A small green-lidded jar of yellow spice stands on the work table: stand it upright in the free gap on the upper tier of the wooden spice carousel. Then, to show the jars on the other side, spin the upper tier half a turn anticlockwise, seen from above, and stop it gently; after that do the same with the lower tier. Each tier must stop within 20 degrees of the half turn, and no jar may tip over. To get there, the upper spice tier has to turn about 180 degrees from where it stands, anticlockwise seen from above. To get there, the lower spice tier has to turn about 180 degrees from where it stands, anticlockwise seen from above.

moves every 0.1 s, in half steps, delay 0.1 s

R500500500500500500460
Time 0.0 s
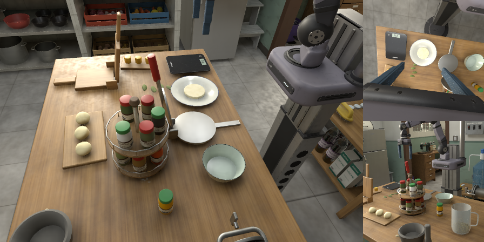C546 R520600470499600500522500402128e592516448

R500502492500500500460
R500508482500500502465
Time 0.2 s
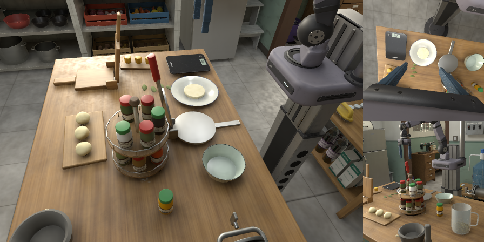C546 R520601470499600500522500402088e592516447

R498516462500500506500
R497522440498500508500
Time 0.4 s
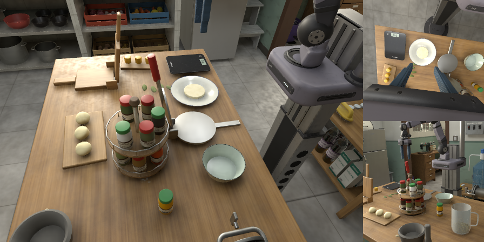C546 R520602466498600500522500402072e594515446

R497530420498502510500
R497536406498502512500
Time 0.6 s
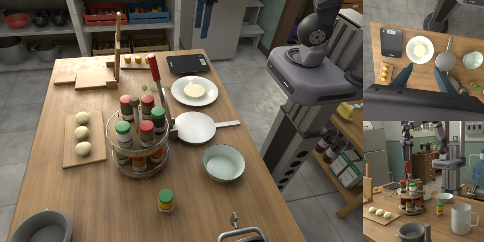C546 R520605458494600499521501402072e596514444

R497540400496500514500
R497540398496500514500
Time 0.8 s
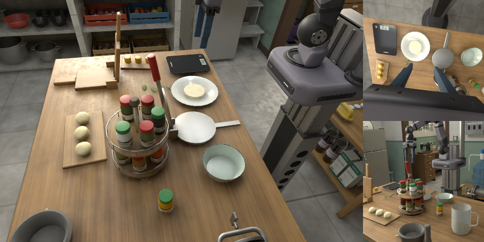C546 R519610447489599499521501402072e599514442

R495540398496502514500
R495540398496502512500
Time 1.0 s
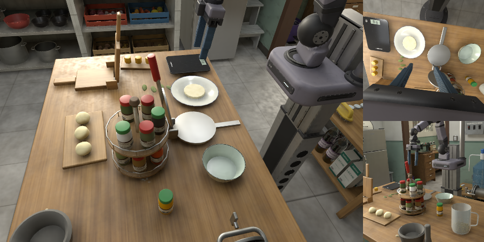C546 R519614435484599498520501402072e600513440

R495538398496500512500
R495540398496500514500
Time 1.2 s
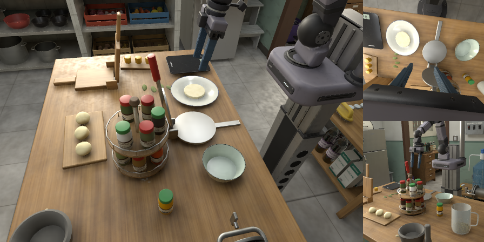C546 R518618425480598497520501402072e600514438

R495540398496500514500
R497540398496500514500
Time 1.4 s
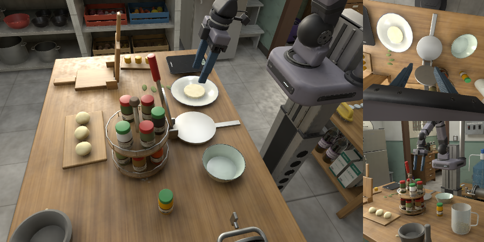C546 R518623413475597496519502402072e598514436

R495540398494500514500
R495540398494502514500
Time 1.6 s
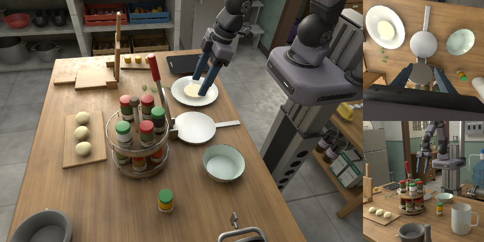C546 R518627402470595495519501402072e595515432

R495538398496502512500
R493538396496500512500
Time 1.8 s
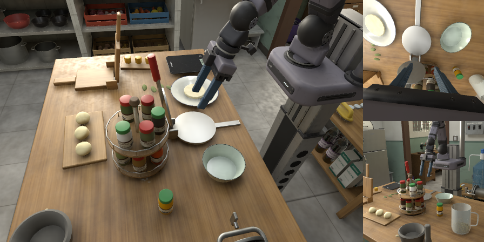C546 R517631391465594495518501402072e592517427

R489538398496500514500
R483536398496500514500
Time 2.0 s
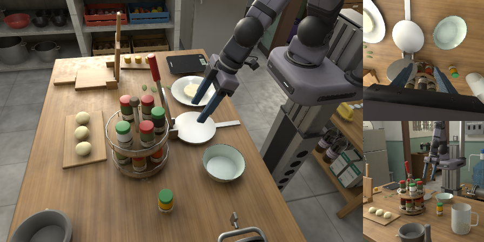C546 R516636380461592494518501402072e589520421

R477532398496500512500
R471532398496502510500
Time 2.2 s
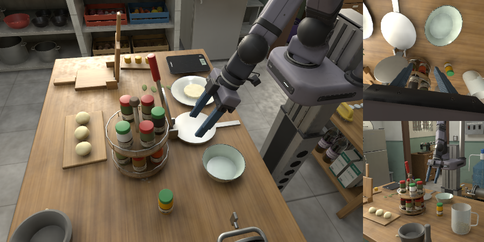C546 R514639369457590493518501402072e585524413

R467530400496502510500
R465530400498500512500
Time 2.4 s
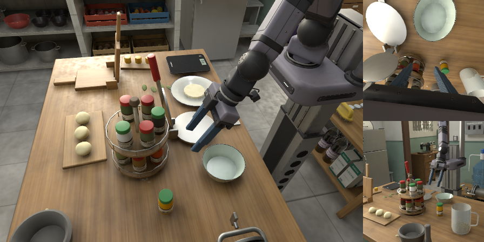C546 R511643358454588492517500401072e582529406

R465530402498500512500
R465530400496500512500
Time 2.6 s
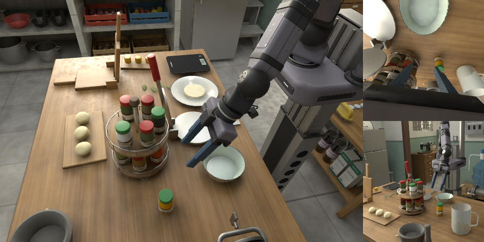C546 R508646347450586492517501401072e579536398

R467526406496500512500
R471522418498500510500
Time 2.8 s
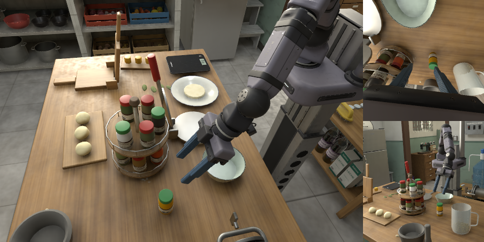C546 R504649337447584491517500401072e578543392

R477516438498500508500
R483512460
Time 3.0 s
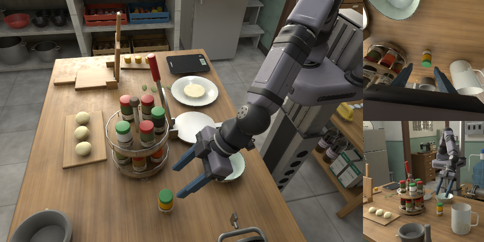C546 R502652329445583491516501401072e577549388

R490506480498500504500
R494500492
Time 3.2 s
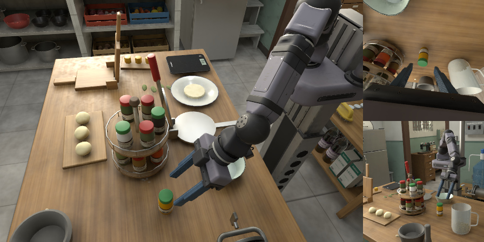C546 R501652327444582491516500401072e577552386

hold
hold
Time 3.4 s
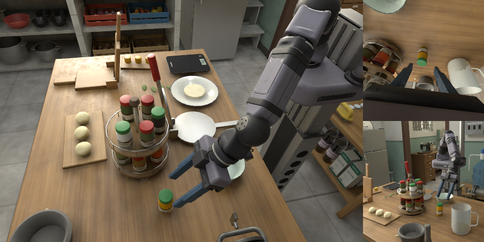C546 R501652326443582491516500401072e577552386

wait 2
R496510504
R488522506
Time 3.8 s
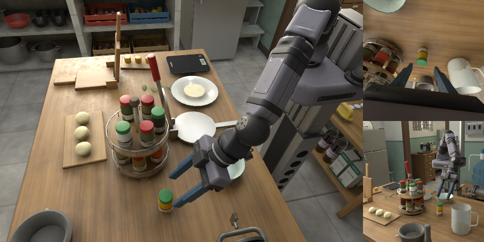C546 R501652326443582491516500401072e576552386

R478536506
R472546504
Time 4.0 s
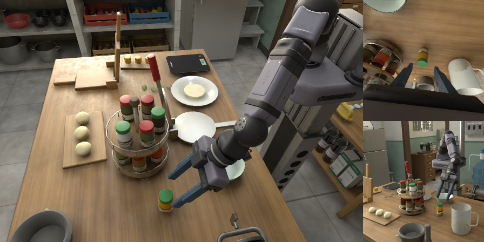C546 R499655327443582491516500401072e575555386

R472546500
R474538498
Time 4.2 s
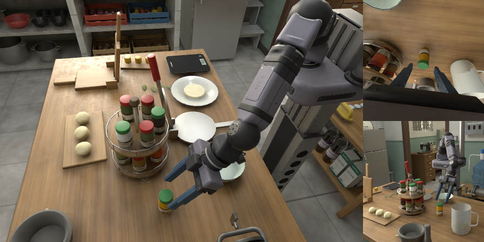C546 R496661328443582491516500401072e572560385

R482526496
R490514498
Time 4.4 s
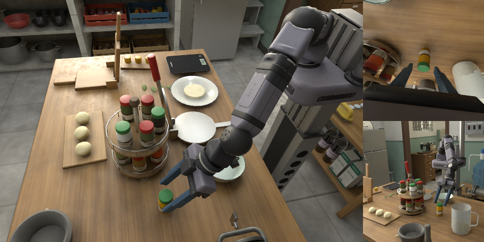C546 R493664327443582491516500401072e571563384

R496506500
hold
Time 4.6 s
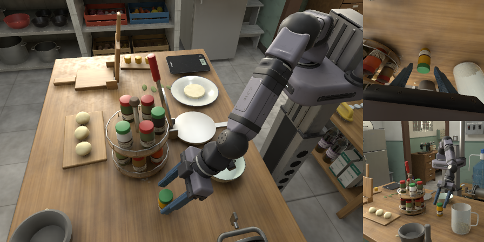C546 R492666327443582491516500401072e570564384

hold
R500500500500500500465
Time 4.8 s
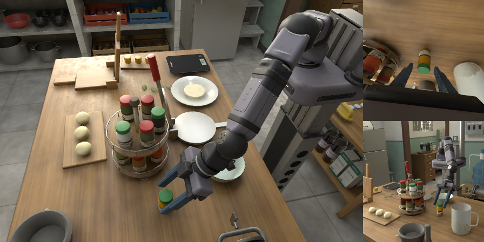C546 R492666327443582491516500401072e570564384

hold
hold
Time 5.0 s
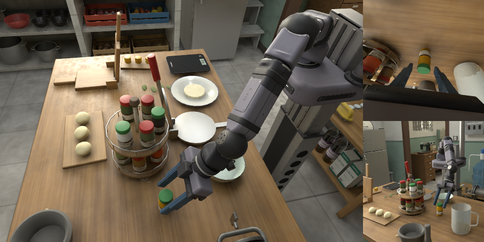C546 R492666327443582491516500401048e570564384

hold
R500500500
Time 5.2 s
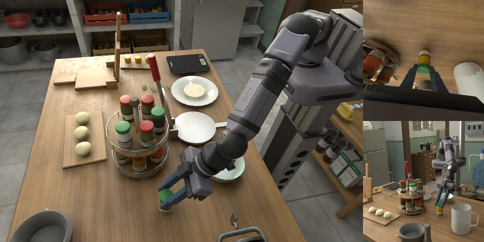C546 R492666327443582491516500401041e570564384

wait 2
R500492500
R498480500
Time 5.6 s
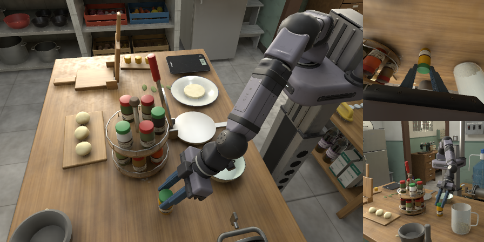C546 R492665327443582491516500401041e571564384

R498458502
R496438504
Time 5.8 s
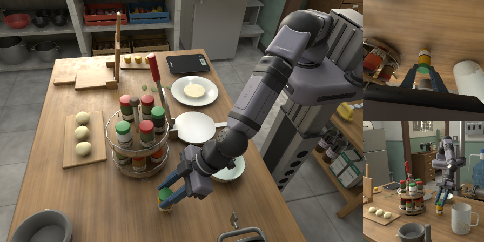C546 R492661327443582491516500401041e571561385

R494416506
R492400508
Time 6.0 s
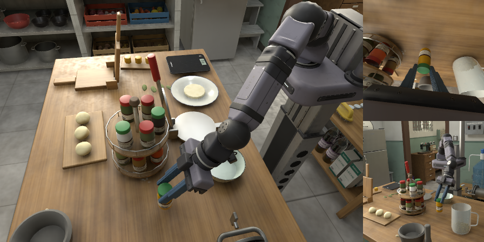C546 R491652328443582490517500401041e572556387

R490394510
R488390510
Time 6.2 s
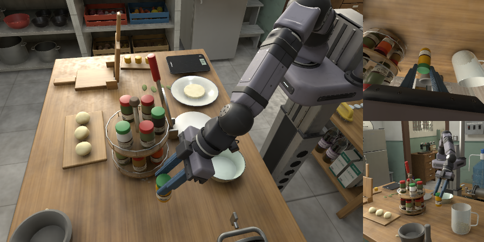C546 R490641329443582490516500401041e573550390

R484392514
R478400520
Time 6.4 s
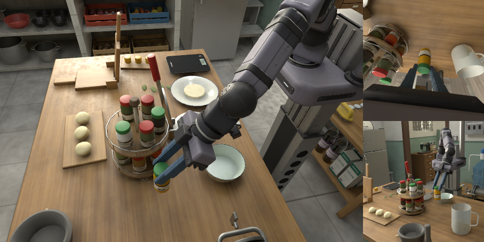C546 R489629330443582490517500401041e574545393

R466412530
R455424541500502500500
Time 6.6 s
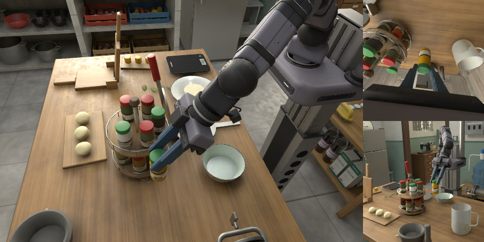C546 R485619333443582491517500401041e574542396

R441434553
R433442563500502500500
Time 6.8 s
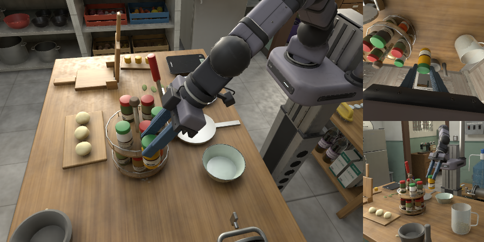C546 R479612339443582491516500401041e572541399

R431448567500504500500
R433454569
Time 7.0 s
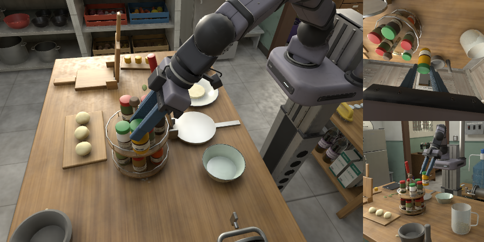C546 R472606346444582491515500401041e569541402

R437466571500504500500
R441478573500506502500
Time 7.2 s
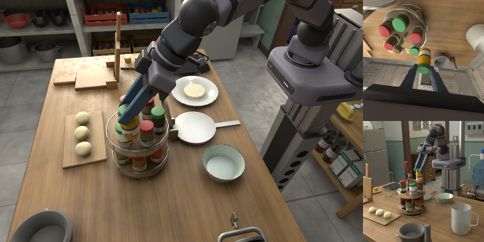C546 R465602354444582492513500401041e566542405

R447490575502506502500
R453498575500506500500
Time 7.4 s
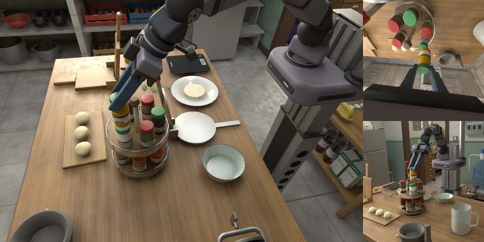C546 R459601362443582494511500401041e563542408

R461512567500506500500
R469524552
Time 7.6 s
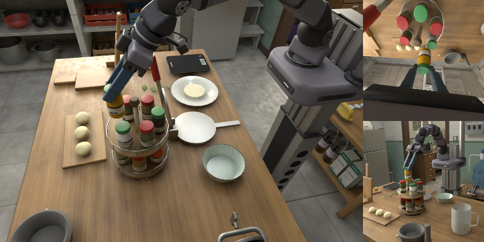C546 R454602369443582495509500400041e561543411

R480538532
R488550518500502500500
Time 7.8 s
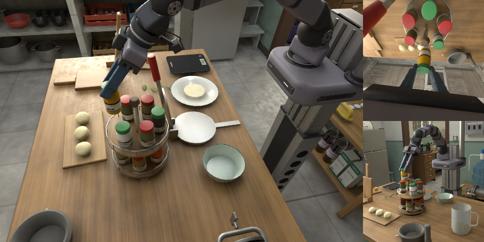C546 R452606373443582495509500400041e560543413

R496554508
R500550504
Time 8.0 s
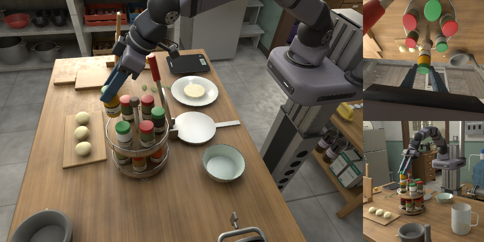C546 R451612374443582496508500400041e559544413

R500536500
R500522500
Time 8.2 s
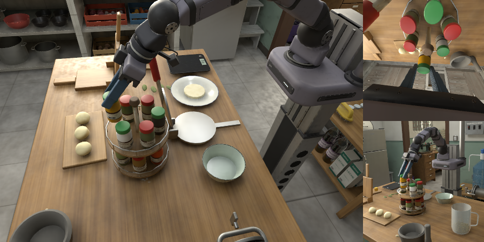C546 R451616375443582496508500400041e559545412

hold
R502502500
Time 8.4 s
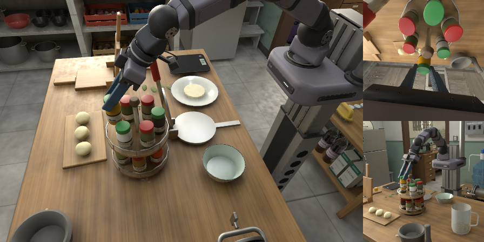C546 R451617374443582496508500400041e558545412

hold
hold
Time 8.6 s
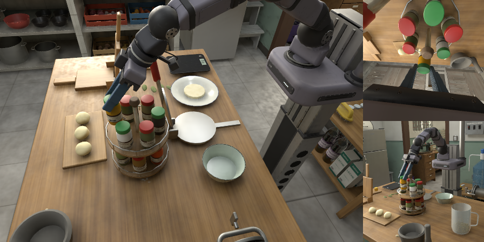C546 R451617375443582496508500400041e559545412

R500508498
R500518498
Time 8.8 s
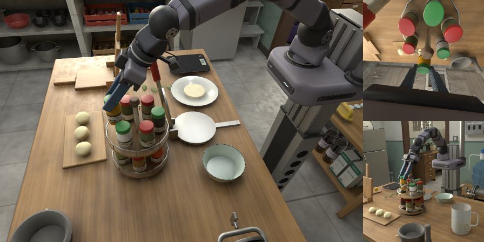C546 R451618374443582496508500400041e558545412

R498532498
R498540500
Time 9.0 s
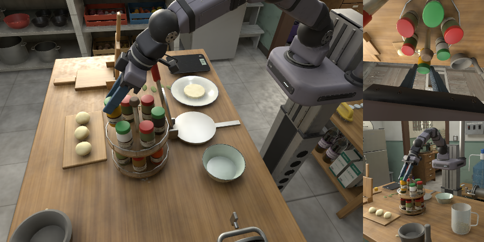C546 R451621374443582496508500400041e558546412

R500540500
R500534500
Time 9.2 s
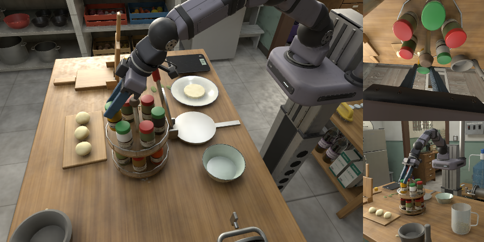C546 R451625374443582496508500400041e557548412

R500526500
R500518500
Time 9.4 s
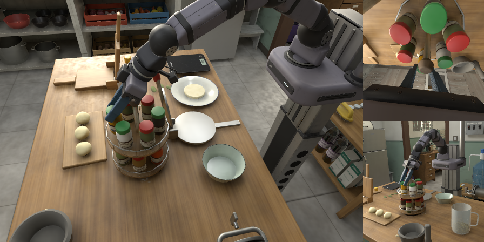C546 R451629374443582496508500400041e557549411

R500510500
R500506500
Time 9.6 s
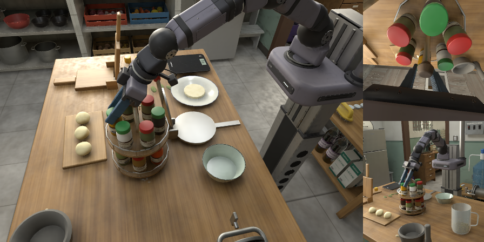C546 R451630374443582496508500400041e556549411

R502504500
hold
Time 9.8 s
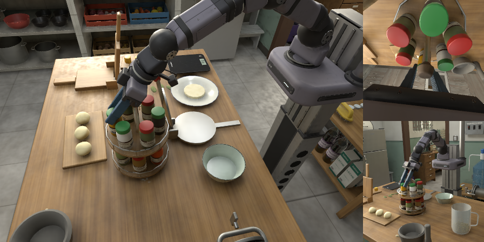C546 R451630374443582496508500400041e556549411

hold
R500504500500500498510
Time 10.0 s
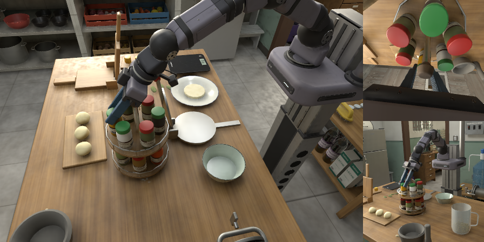C546 R451630374442582496508500400041e556549411

R500504500500500498508
hold
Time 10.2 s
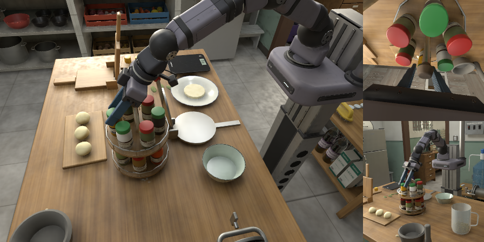C546 R451630374443582496508500400049e556549411

R500500502
R500494502
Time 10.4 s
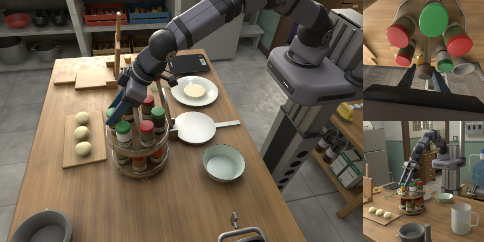C546 R451630374443582496508500400049e556549411

R500484500
R500470496500502500500
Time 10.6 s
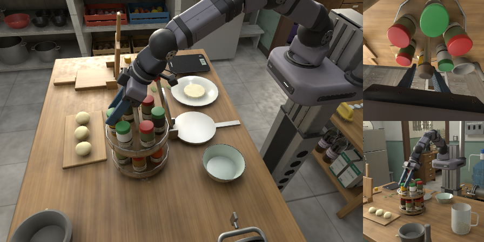C546 R451629374443582496508500400049e556549411

R502456492498506502500
R504454484492514502500
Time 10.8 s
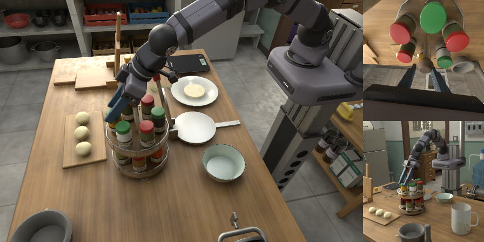C546 R451625373443582496506499400049e557548411

R508464468486526504500
R511478454480540506500
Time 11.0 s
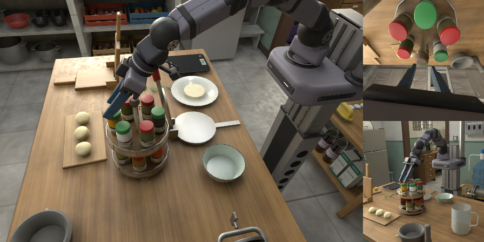C546 R452620370441581497497494400049e559547410

R515488446476548506500
R523490446474552506460
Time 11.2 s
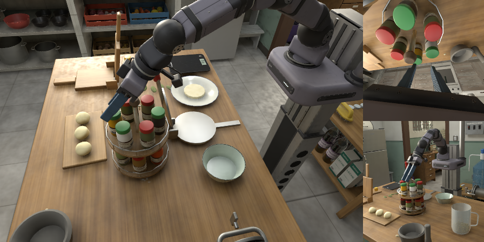C546 R454619365439580501480485403049e560549406

R535492452474554508460
R547494455474552508471
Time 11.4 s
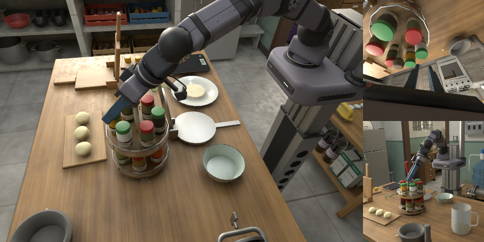C546 R457618359438578505461475411009e561551401

R553494457472552508500
R556498461472552508500
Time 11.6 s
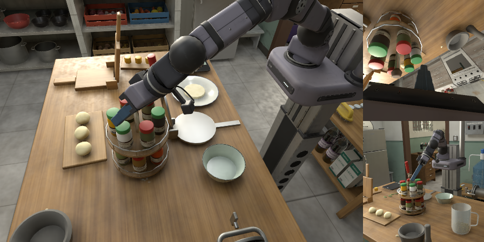C546 R463617355437577509446465423000e564550398

R552504465474552506500
R542522471474550506500
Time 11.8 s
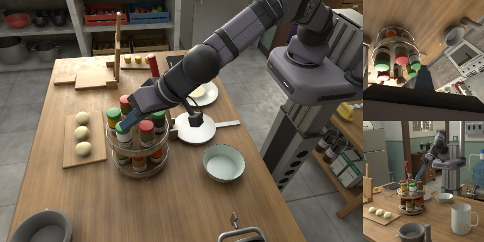C546 R469618351438577514434457439000e567552394

R528544482476548506500
R516562494478542504500
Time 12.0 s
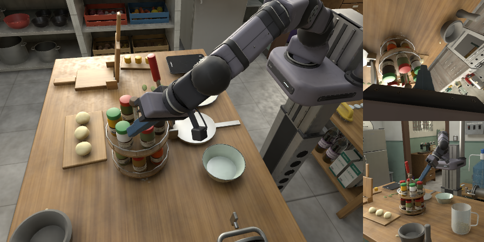C546 R473622349439577518425451456000e567556391

R506572500482534504500
R500568504490522504500
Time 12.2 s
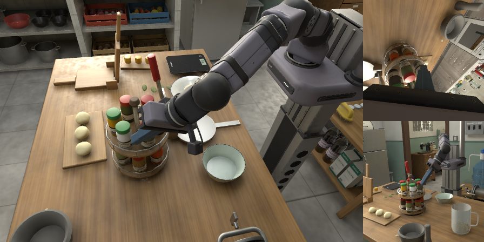C546 R473630349440577521421447470000e566560389

R500560508496510502500
R500542508498502500500
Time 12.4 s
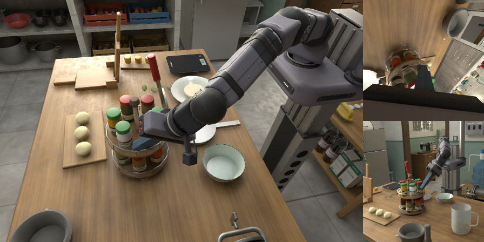C546 R473636349441577522420446474000e566564388

R498530510
R498520510
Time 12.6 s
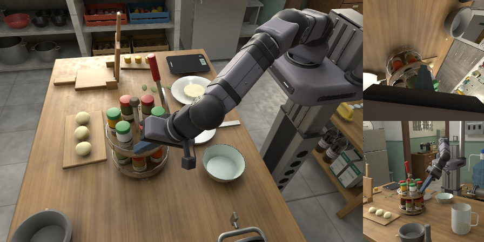C546 R473640350441577522420446475000e565564389

R500514508
R500508504
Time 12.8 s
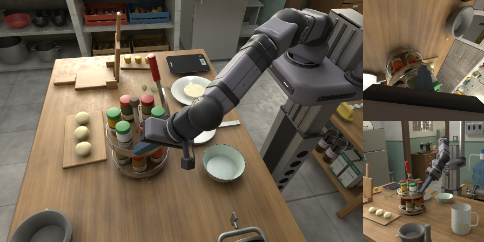C546 R473641351440577522420446475000e565563389

hold
hold
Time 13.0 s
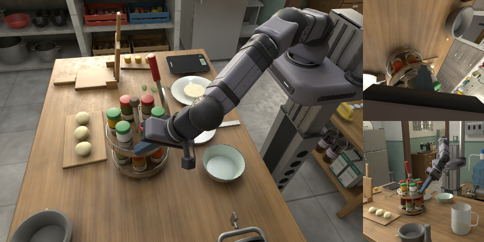C546 R473641351440577521420445475000e565563389

R508508504500494496500
R516508506502484492500
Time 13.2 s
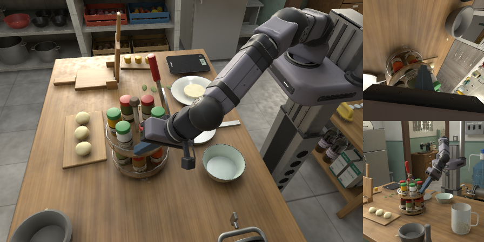C546 R474641351440578520420446474000e565562390

R524508508504474488500
R532508512504468486500
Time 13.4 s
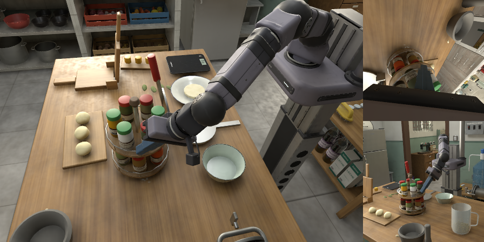C546 R476641351441580516421449466000e566556392

R540508517506458482500
R546508523510450478500
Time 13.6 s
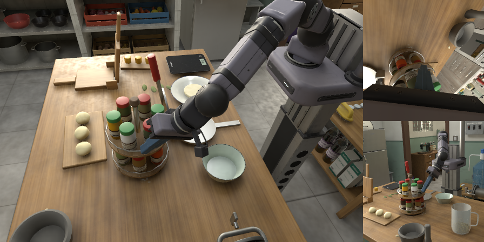C546 R480641353444583508425454453000e568549396

R544510529514448478500
R542510533516448480500
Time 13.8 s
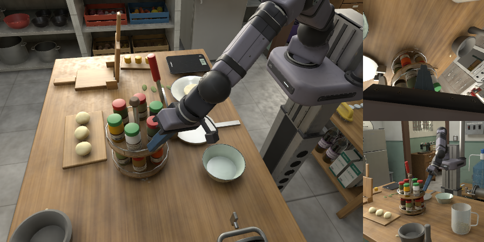C546 R485641355450586501433461437000e569543400

R538508538518448482500
R535508542518446484500
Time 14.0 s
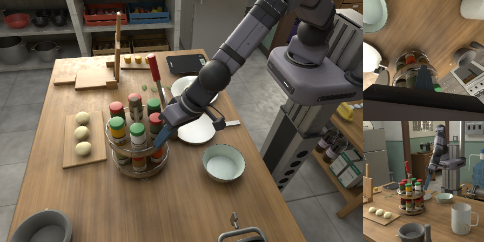C546 R489641359455589497444469423000e570538404

R529508546520446486500
R525508548522446488500
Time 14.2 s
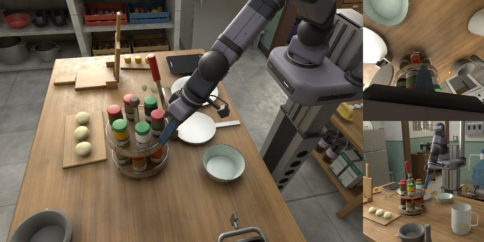C546 R492642364460592494460477411000e571535408

R519508550524448490500
R513508550522448494500
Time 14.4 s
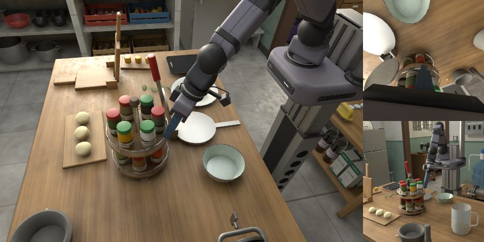C546 R494642369465593494477485404000e571534410

R507508546520454496500
R503508540518460498500
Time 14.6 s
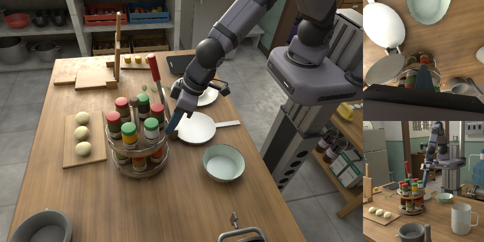C546 R495642374466594495494492400000e571532413

R500508528514470498500
R498508520510480498500
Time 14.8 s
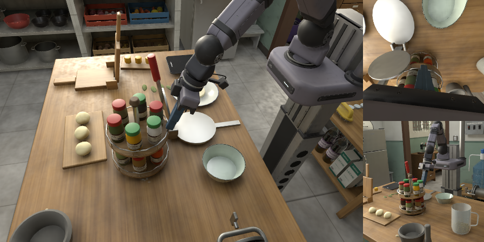C546 R495642377467594495506497400000e571532414

R500508512506488498500
R500508506
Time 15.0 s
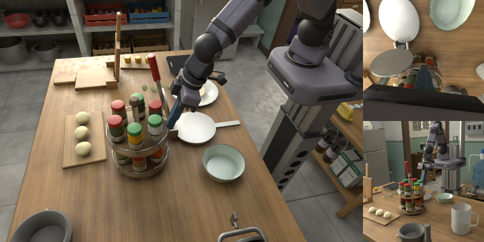C546 R495642378468595496511499401000e571531414

R500508502502500500500
hold
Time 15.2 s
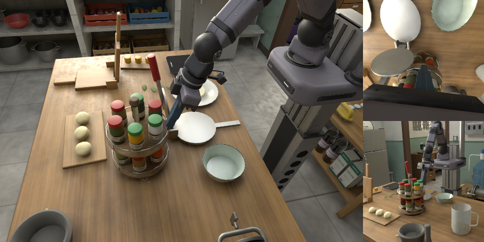C546 R495642378467594496511500401000e571531414

hold
R506496500
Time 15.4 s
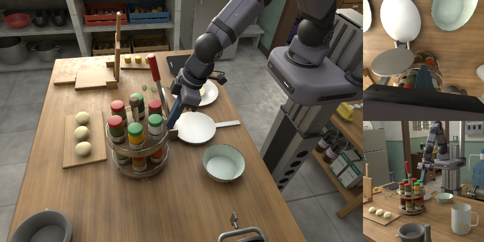C546 R495642378467594496511500401000e571531414

R514486498500502498500
R522482482492516500500
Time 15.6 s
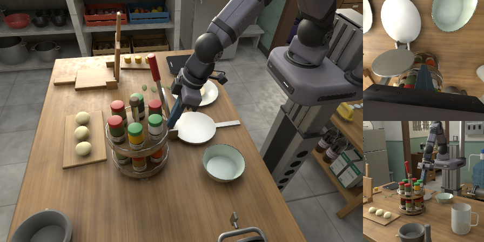C546 R496641378468595497510500400000e573530415

R524486464486534500500
R507492440478554502500
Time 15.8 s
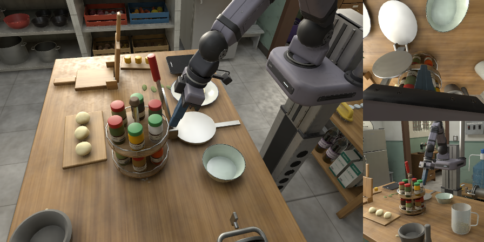C546 R499639375467594496498495400000e574529414

R485496420472570506500
R469500420472576512500
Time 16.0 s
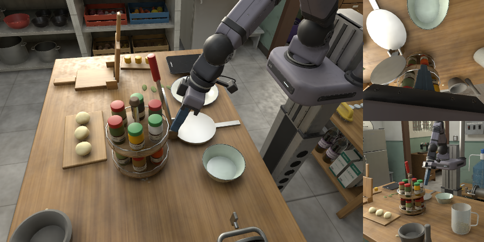C546 R498638366464593495473484405000e574531410

R459500427474574516500
R449498435474572520500
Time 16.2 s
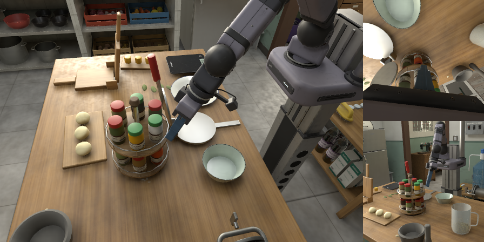C546 R494638358458591497449474418000e573536404

R435498443478574524500
R429498455482574526500
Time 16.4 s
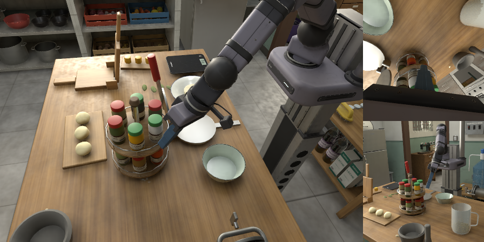C546 R487638352451587503432463437000e571543398

R434498473488564526500
R440500487492554524500
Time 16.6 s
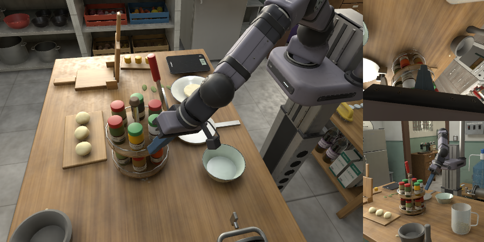C546 R480638349445583512422454457000e568553392

R456504503494538518500
R472512512496524512500
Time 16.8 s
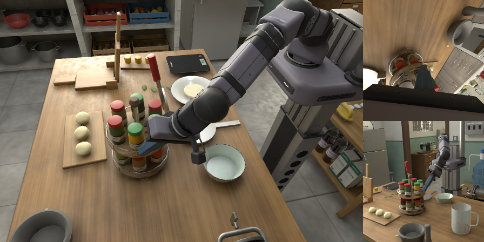C546 R475639348442579519419449470000e566562389

R484514512498512508500
R494518508500502504500
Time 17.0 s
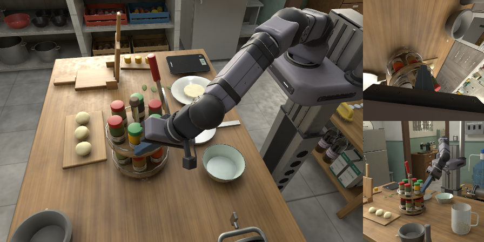C546 R473640350441578522419446475000e565564389

R506512506502492498500
R516510506502484494500
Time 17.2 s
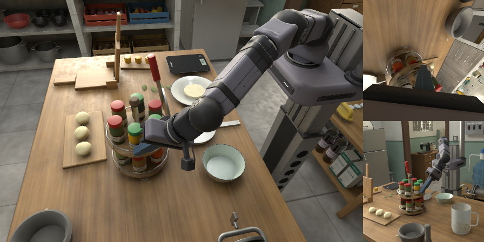C546 R474641350440578521420446473000e565563389

R524508508502476488500
R532508512504468484500
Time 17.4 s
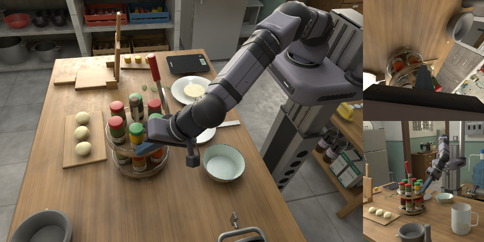C546 R476641351441579516421449466000e566557391

R540510515506460482500
R546510523510452480500
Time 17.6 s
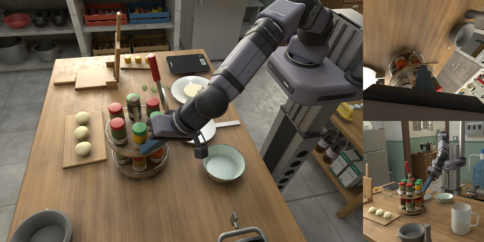C546 R480641352444582509424454454000e568550395

R548510529512448478500
R546510533514446480500
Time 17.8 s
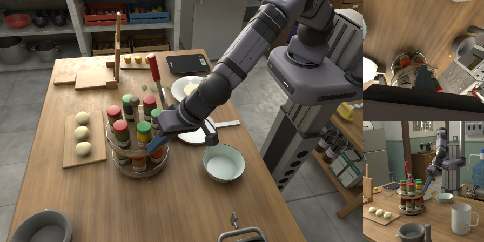C546 R485641355449586501432461438000e569543399

R540510537518446482500
R537510544520448482500
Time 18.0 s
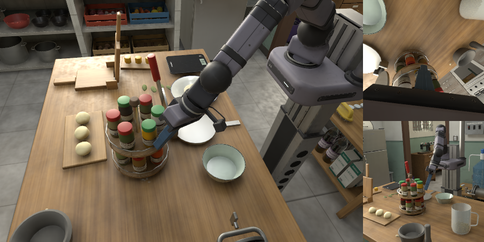C546 R489642358454589497444468423000e570538404

R531508546520448484500
R527508548520448488500
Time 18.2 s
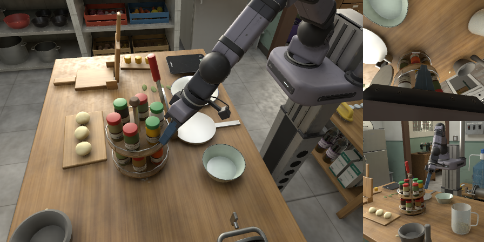C546 R493642363460592495459477412000e571536407

R521508552522446490500
R515508554524446492500
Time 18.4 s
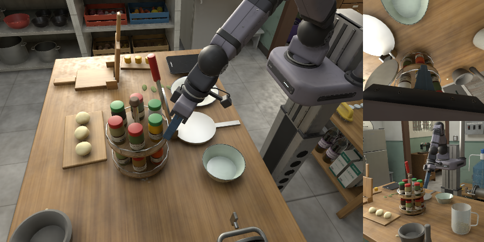C546 R495642368464593494476485404000e571534410

R509508548520452496500
R505508540516460498500
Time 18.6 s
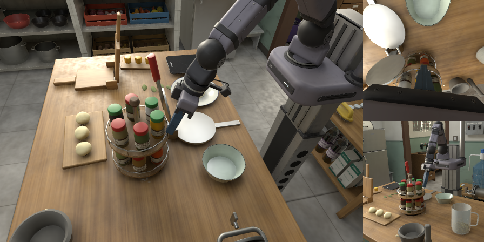C546 R496642373466594495494492400000e572532412

R500508532514470498500
R500508522512480498500
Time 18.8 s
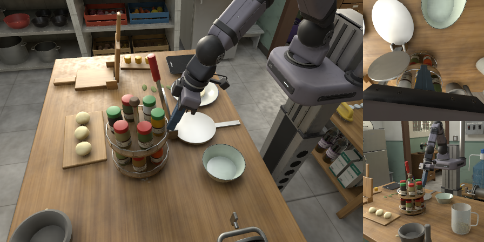C546 R496642377467594495506497400000e572531414

R500508512506488500500
R500508506
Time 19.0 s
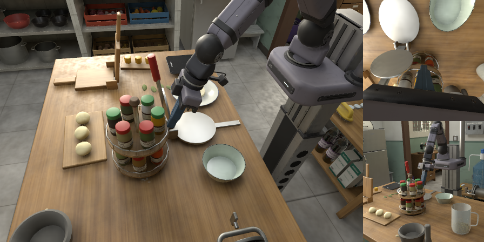C546 R496642378467594496510500401000e572531414

hold
hold
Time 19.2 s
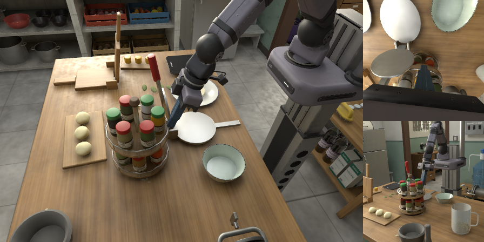C546 R496642378467594496511500401000e572531415

R504504500
R510498500500502498500
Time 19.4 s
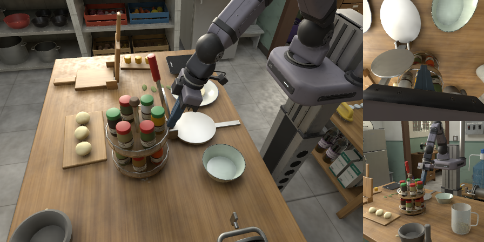C546 R496642379467594496511500401000e572531415

R524494492498508498500
R532494478492518500500
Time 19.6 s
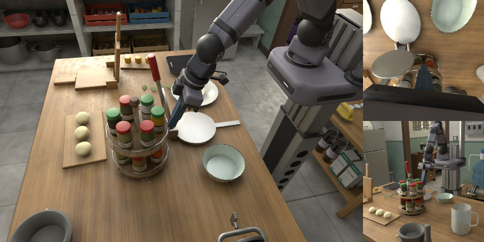C546 R498642378468595496508499400000e573530415

R529514454484536502500
R517534434478552504500
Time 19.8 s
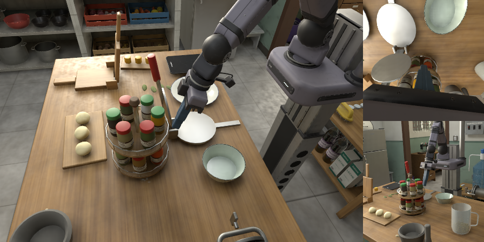C546 R502642373466594495496493400000e575530413

R495550426476560506500
R475556422474564510500
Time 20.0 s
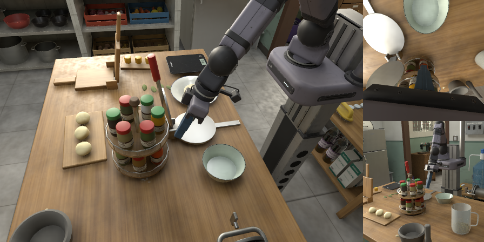C546 R501648366463593495474485405000e573534407

R455556435476566514500
R441554447478564518500
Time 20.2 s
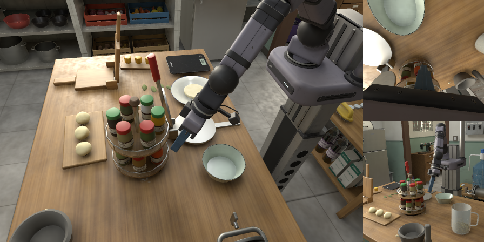C546 R497654358458591497453475415000e570541401

R429550457478564522500
R424542463480566524500
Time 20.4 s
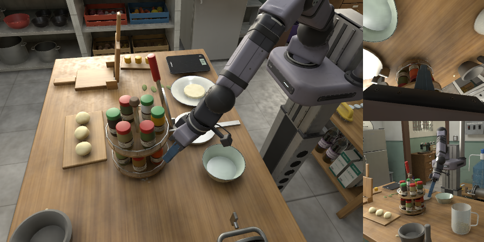C546 R490660353451587501437465431000e567550395

R430530471486560524500
R442518479492552524500
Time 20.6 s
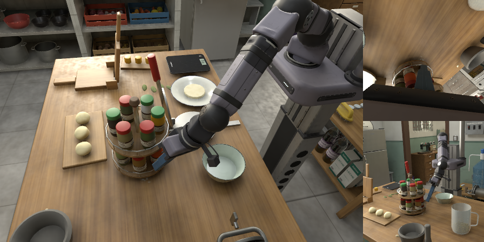C546 R483663350446584509426457449000e565562390

R452512487494544520500
R464518498496532516500
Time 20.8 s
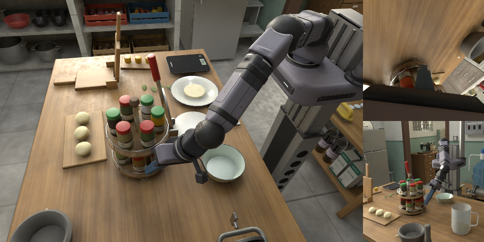C546 R478665348442580516421450463000e564572387

R474526508498520510500
R486528510498510506500
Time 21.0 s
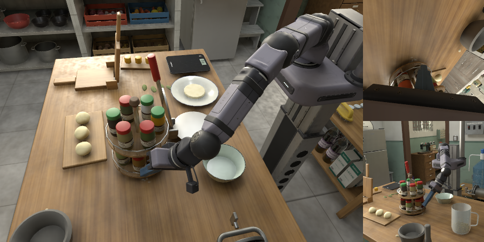C546 R475668349441578521421447470000e563580386

R494522510
R498516508
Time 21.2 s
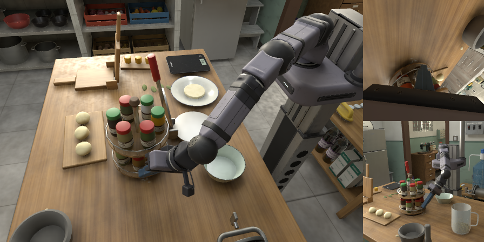C546 R474670350440577521421446471000e563582386

R500510506500498500500
R508508506502492496500
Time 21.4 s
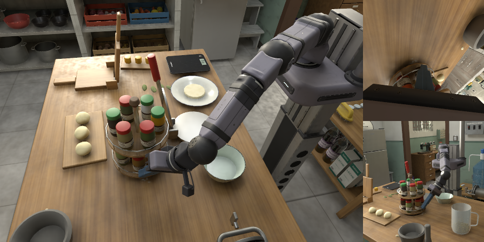C546 R474671350440577521421446471000e563582386

R516508508502484490500
R526508512504476484500
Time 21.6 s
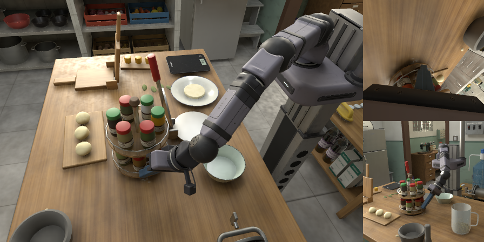C546 R476671350441578517422448466000e563577387

R534508516508468478500
R542508521512460474500
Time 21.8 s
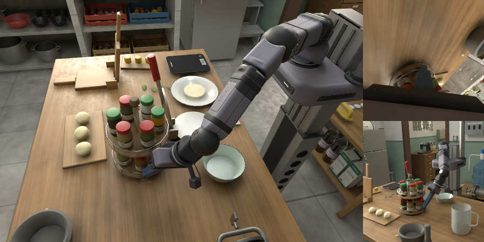C546 R479671351444582512423454456000e563570388

R546508527514454472500
R546508535518450472500
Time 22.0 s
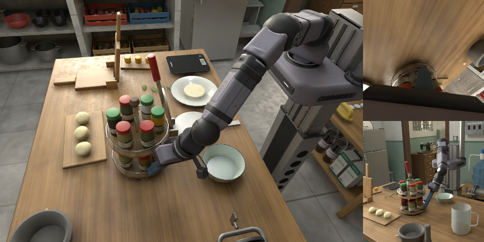C546 R484671354451587507428464441000e562564391

R543508539522450474500
R537508544526450476500
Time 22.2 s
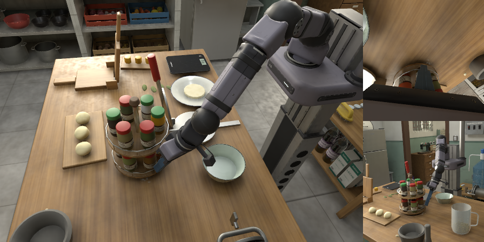C546 R489671358458591505438475426000e562559394

R533508546528450480500
R527508550530450482500
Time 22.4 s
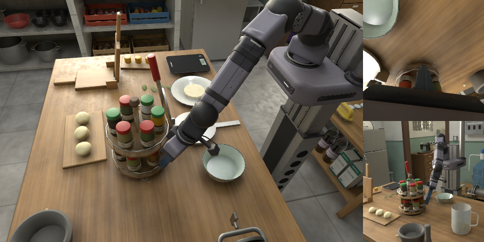C546 R492672362464593506451487414000e562556396

R523506552530450486500
R517506556532450490500
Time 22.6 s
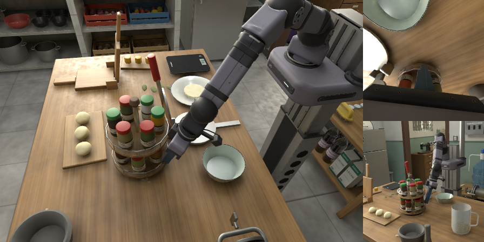C546 R495672367467594510468499405000e562555397

R511504554532452492500
R505504548528456496500
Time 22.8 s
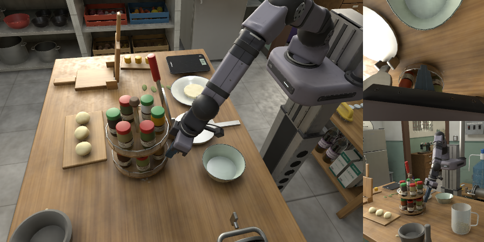C546 R496672373467593515485510402000e562553398

R501504540522464498500
R498504532518472498500
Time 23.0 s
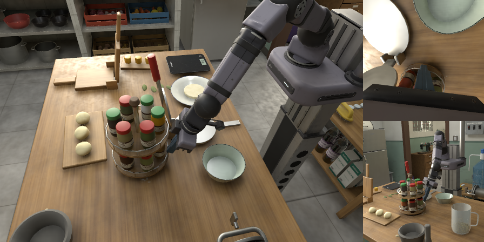C546 R496671377464592517499518402000e562552399

R498504522514482500500
R498504512508490500500
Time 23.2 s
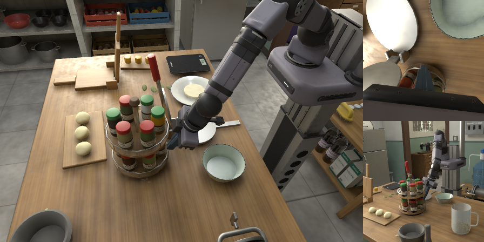C546 R496671380463591519506523403000e563551399

hold
hold
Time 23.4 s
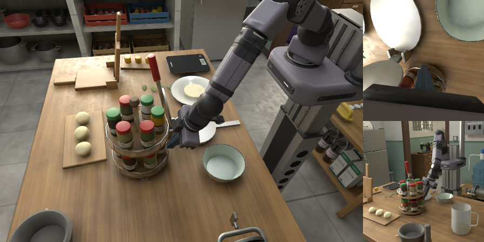C546 R496671380463591520508524403000e563551399

R500504500
R506494502
R514484500498502500500
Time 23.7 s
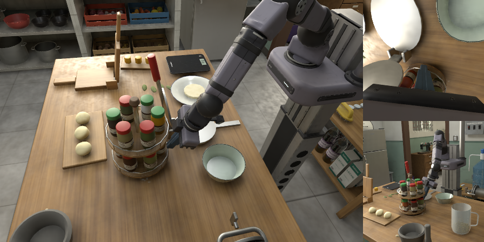C546 R496671380463591520508524403000e563551399

R518480484490516498500
R516484462480532498500
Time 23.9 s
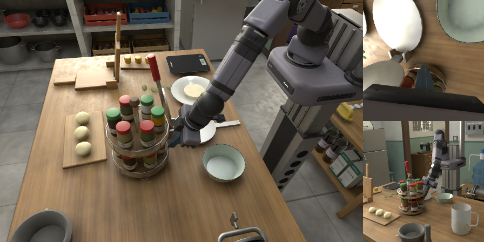C546 R498669380463591519506523403000e564549400

R501494438468552502500
R487502422460568507500
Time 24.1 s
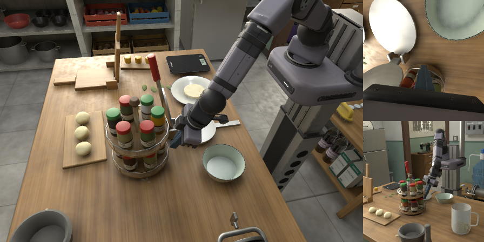C546 R499668375466593516491514401000e564549399

R469502414456576515500
R455498415456578525500
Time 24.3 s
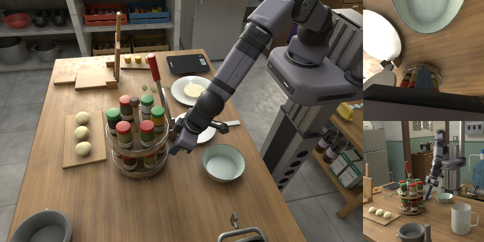C546 R497668366467594511464498407000e564553396

R443496427460576533500
R435496441468574536500
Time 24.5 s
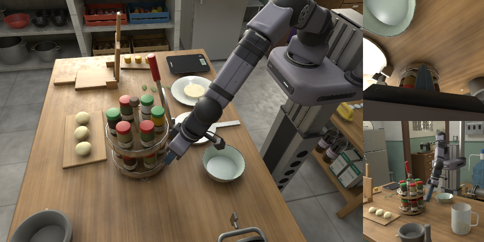C546 R492668357460592507440480423000e564558393

R431498459476566536500
R436500475484556534500
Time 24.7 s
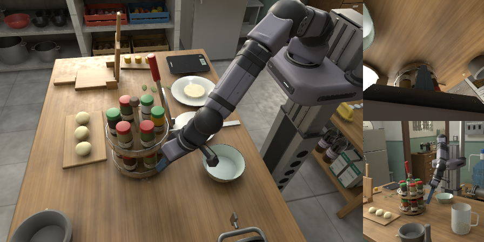C546 R485667351451587510425464444000e564566389

R444502491490544530500
R460506505494530522500
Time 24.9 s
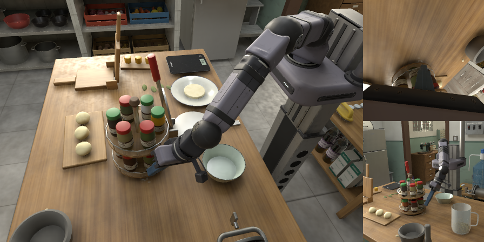C546 R478668349444581516421453462000e563575387

R476512514498516514500
R488516514500506506500
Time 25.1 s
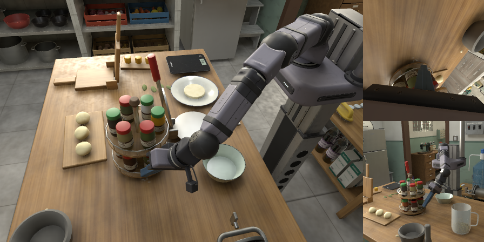C546 R475669350441578520420447470000e563580386

R500516508500498500500
R510510504502490494500
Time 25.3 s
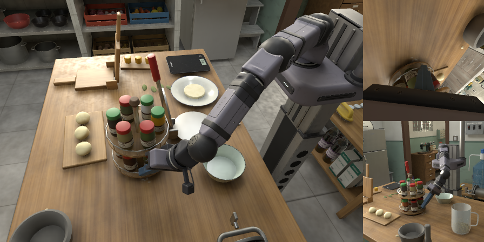C546 R474670351440577521421446471000e563580386

R520508506504482488500
R526508508504474484500
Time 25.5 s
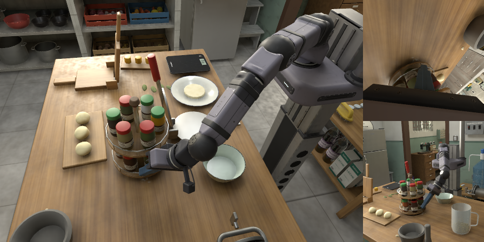C546 R475670351441578519421448467000e563576387

R534508514508466478500
R544510519512458472500
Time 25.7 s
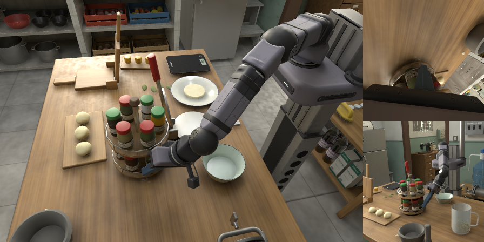C546 R478670352444582513422453458000e562569389

R546510527516452470500
R544510531518452472500
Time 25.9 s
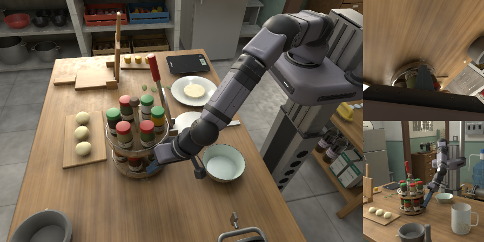C546 R483671354451587508426463443000e562563392

R540508535522452474500
R537508540526450478500
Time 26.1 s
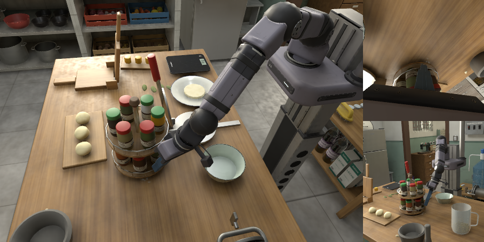C546 R487671358458590506435474429000e562559395

R533508544528450480500
R527508548528450482500
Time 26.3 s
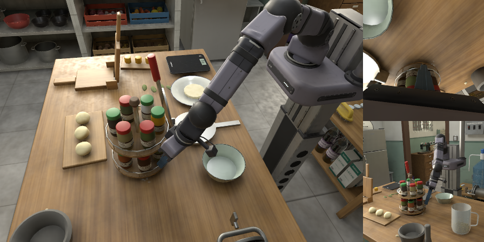C546 R491671362463593507448486416000e561557396

R521506550530450486500
R517506554532450490500
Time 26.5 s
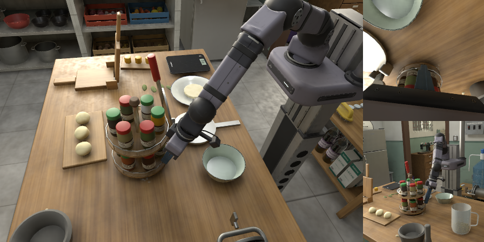C546 R493671366467594510464497407000e561555397

R511504550530454494500
R505504544528460496500
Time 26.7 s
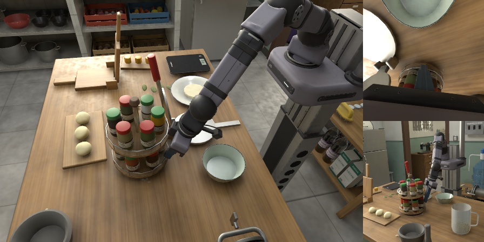C546 R495671372467593515481509402000e562554398

R502504536522468498500
R500504526516476498500
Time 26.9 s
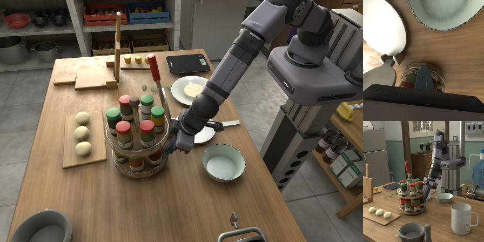C546 R495671376465592519495518402000e562553398

R500504518512484498500
hold
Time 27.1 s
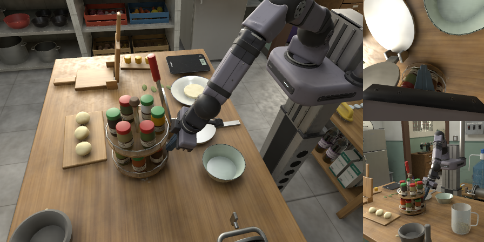C546 R495671378464591520502523403000e562553399

hold
hold
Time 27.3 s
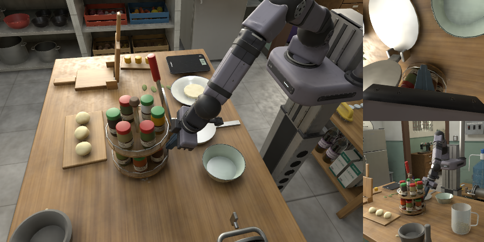C546 R495671379464591521504524403000e562553398

R504500502
R510494502
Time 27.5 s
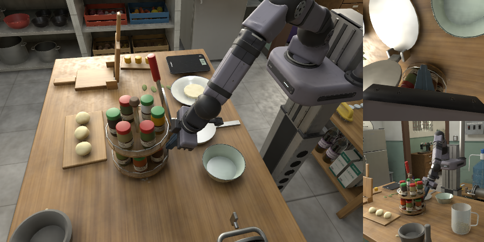C546 R495671379464591521504524403000e562553399

R524482504500498500500
R536470506
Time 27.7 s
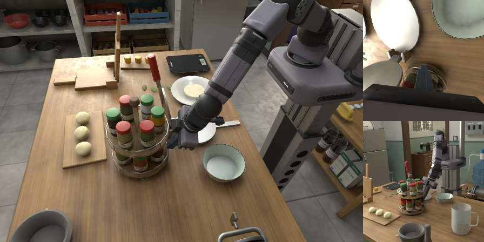C546 R497669379464591521504524403000e564550399

R554460507
R566452509500500500540
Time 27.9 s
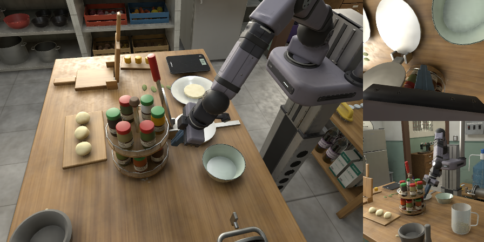C546 R503665380463591521505524403000e567544400

R570448509502500500540
R568446509502502498540
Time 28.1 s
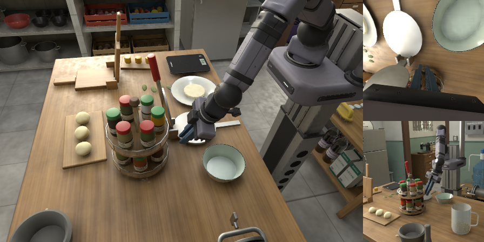C546 R510660381463591521505524403040e573538402

R552456507500502498540
R532470506500500498540
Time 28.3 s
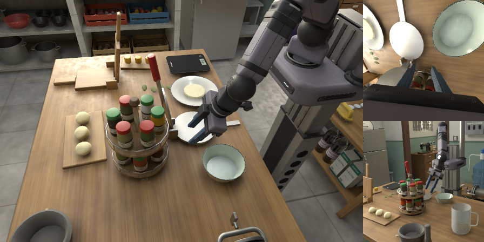C546 R517654382463591521504524403081e578533404

R514486504502500498540
R504496500502500500536
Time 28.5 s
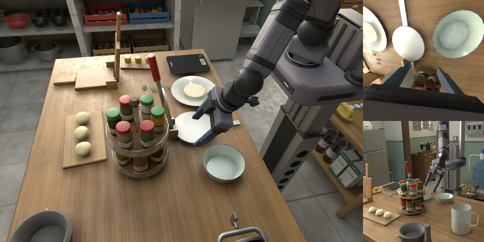C546 R518652382464591521505524403121e579531405

R500500500500500500500
hold
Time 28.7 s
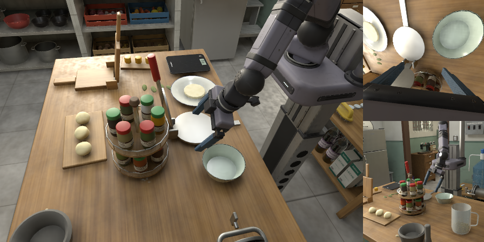C546 R518652382463591521505524403128e579531405

hold
hold
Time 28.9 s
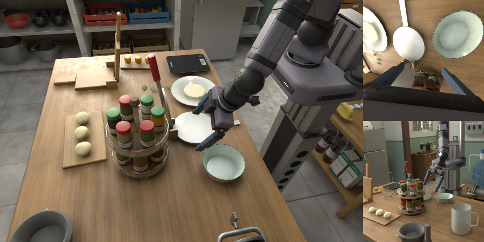C546 R518652382464591521505524403128e579531405

hold
hold
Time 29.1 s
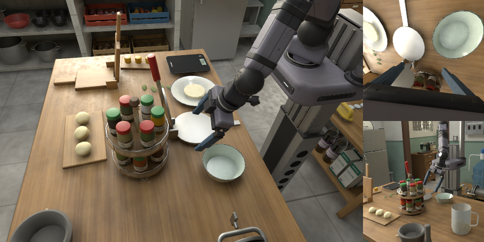C546 R518652382464591521505524403128e579531405

hold
hold
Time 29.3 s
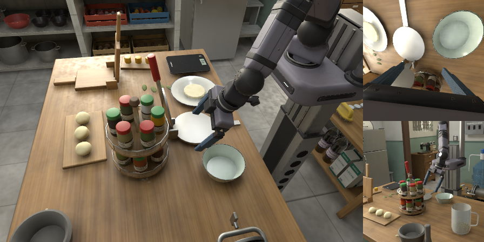C546 R518652382464591521505524403128e579531405

hold
hold
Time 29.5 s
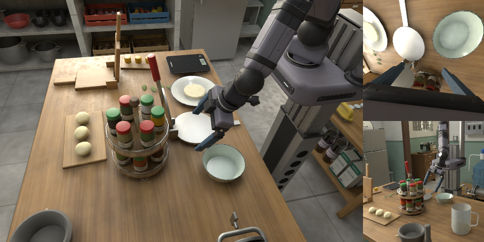C546 R518652382464591521505524403128e579531405

hold
hold
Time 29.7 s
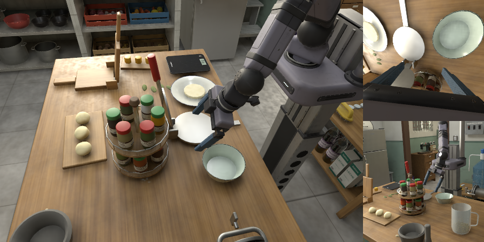C546 R518652382464591521505524403128e579531405

done
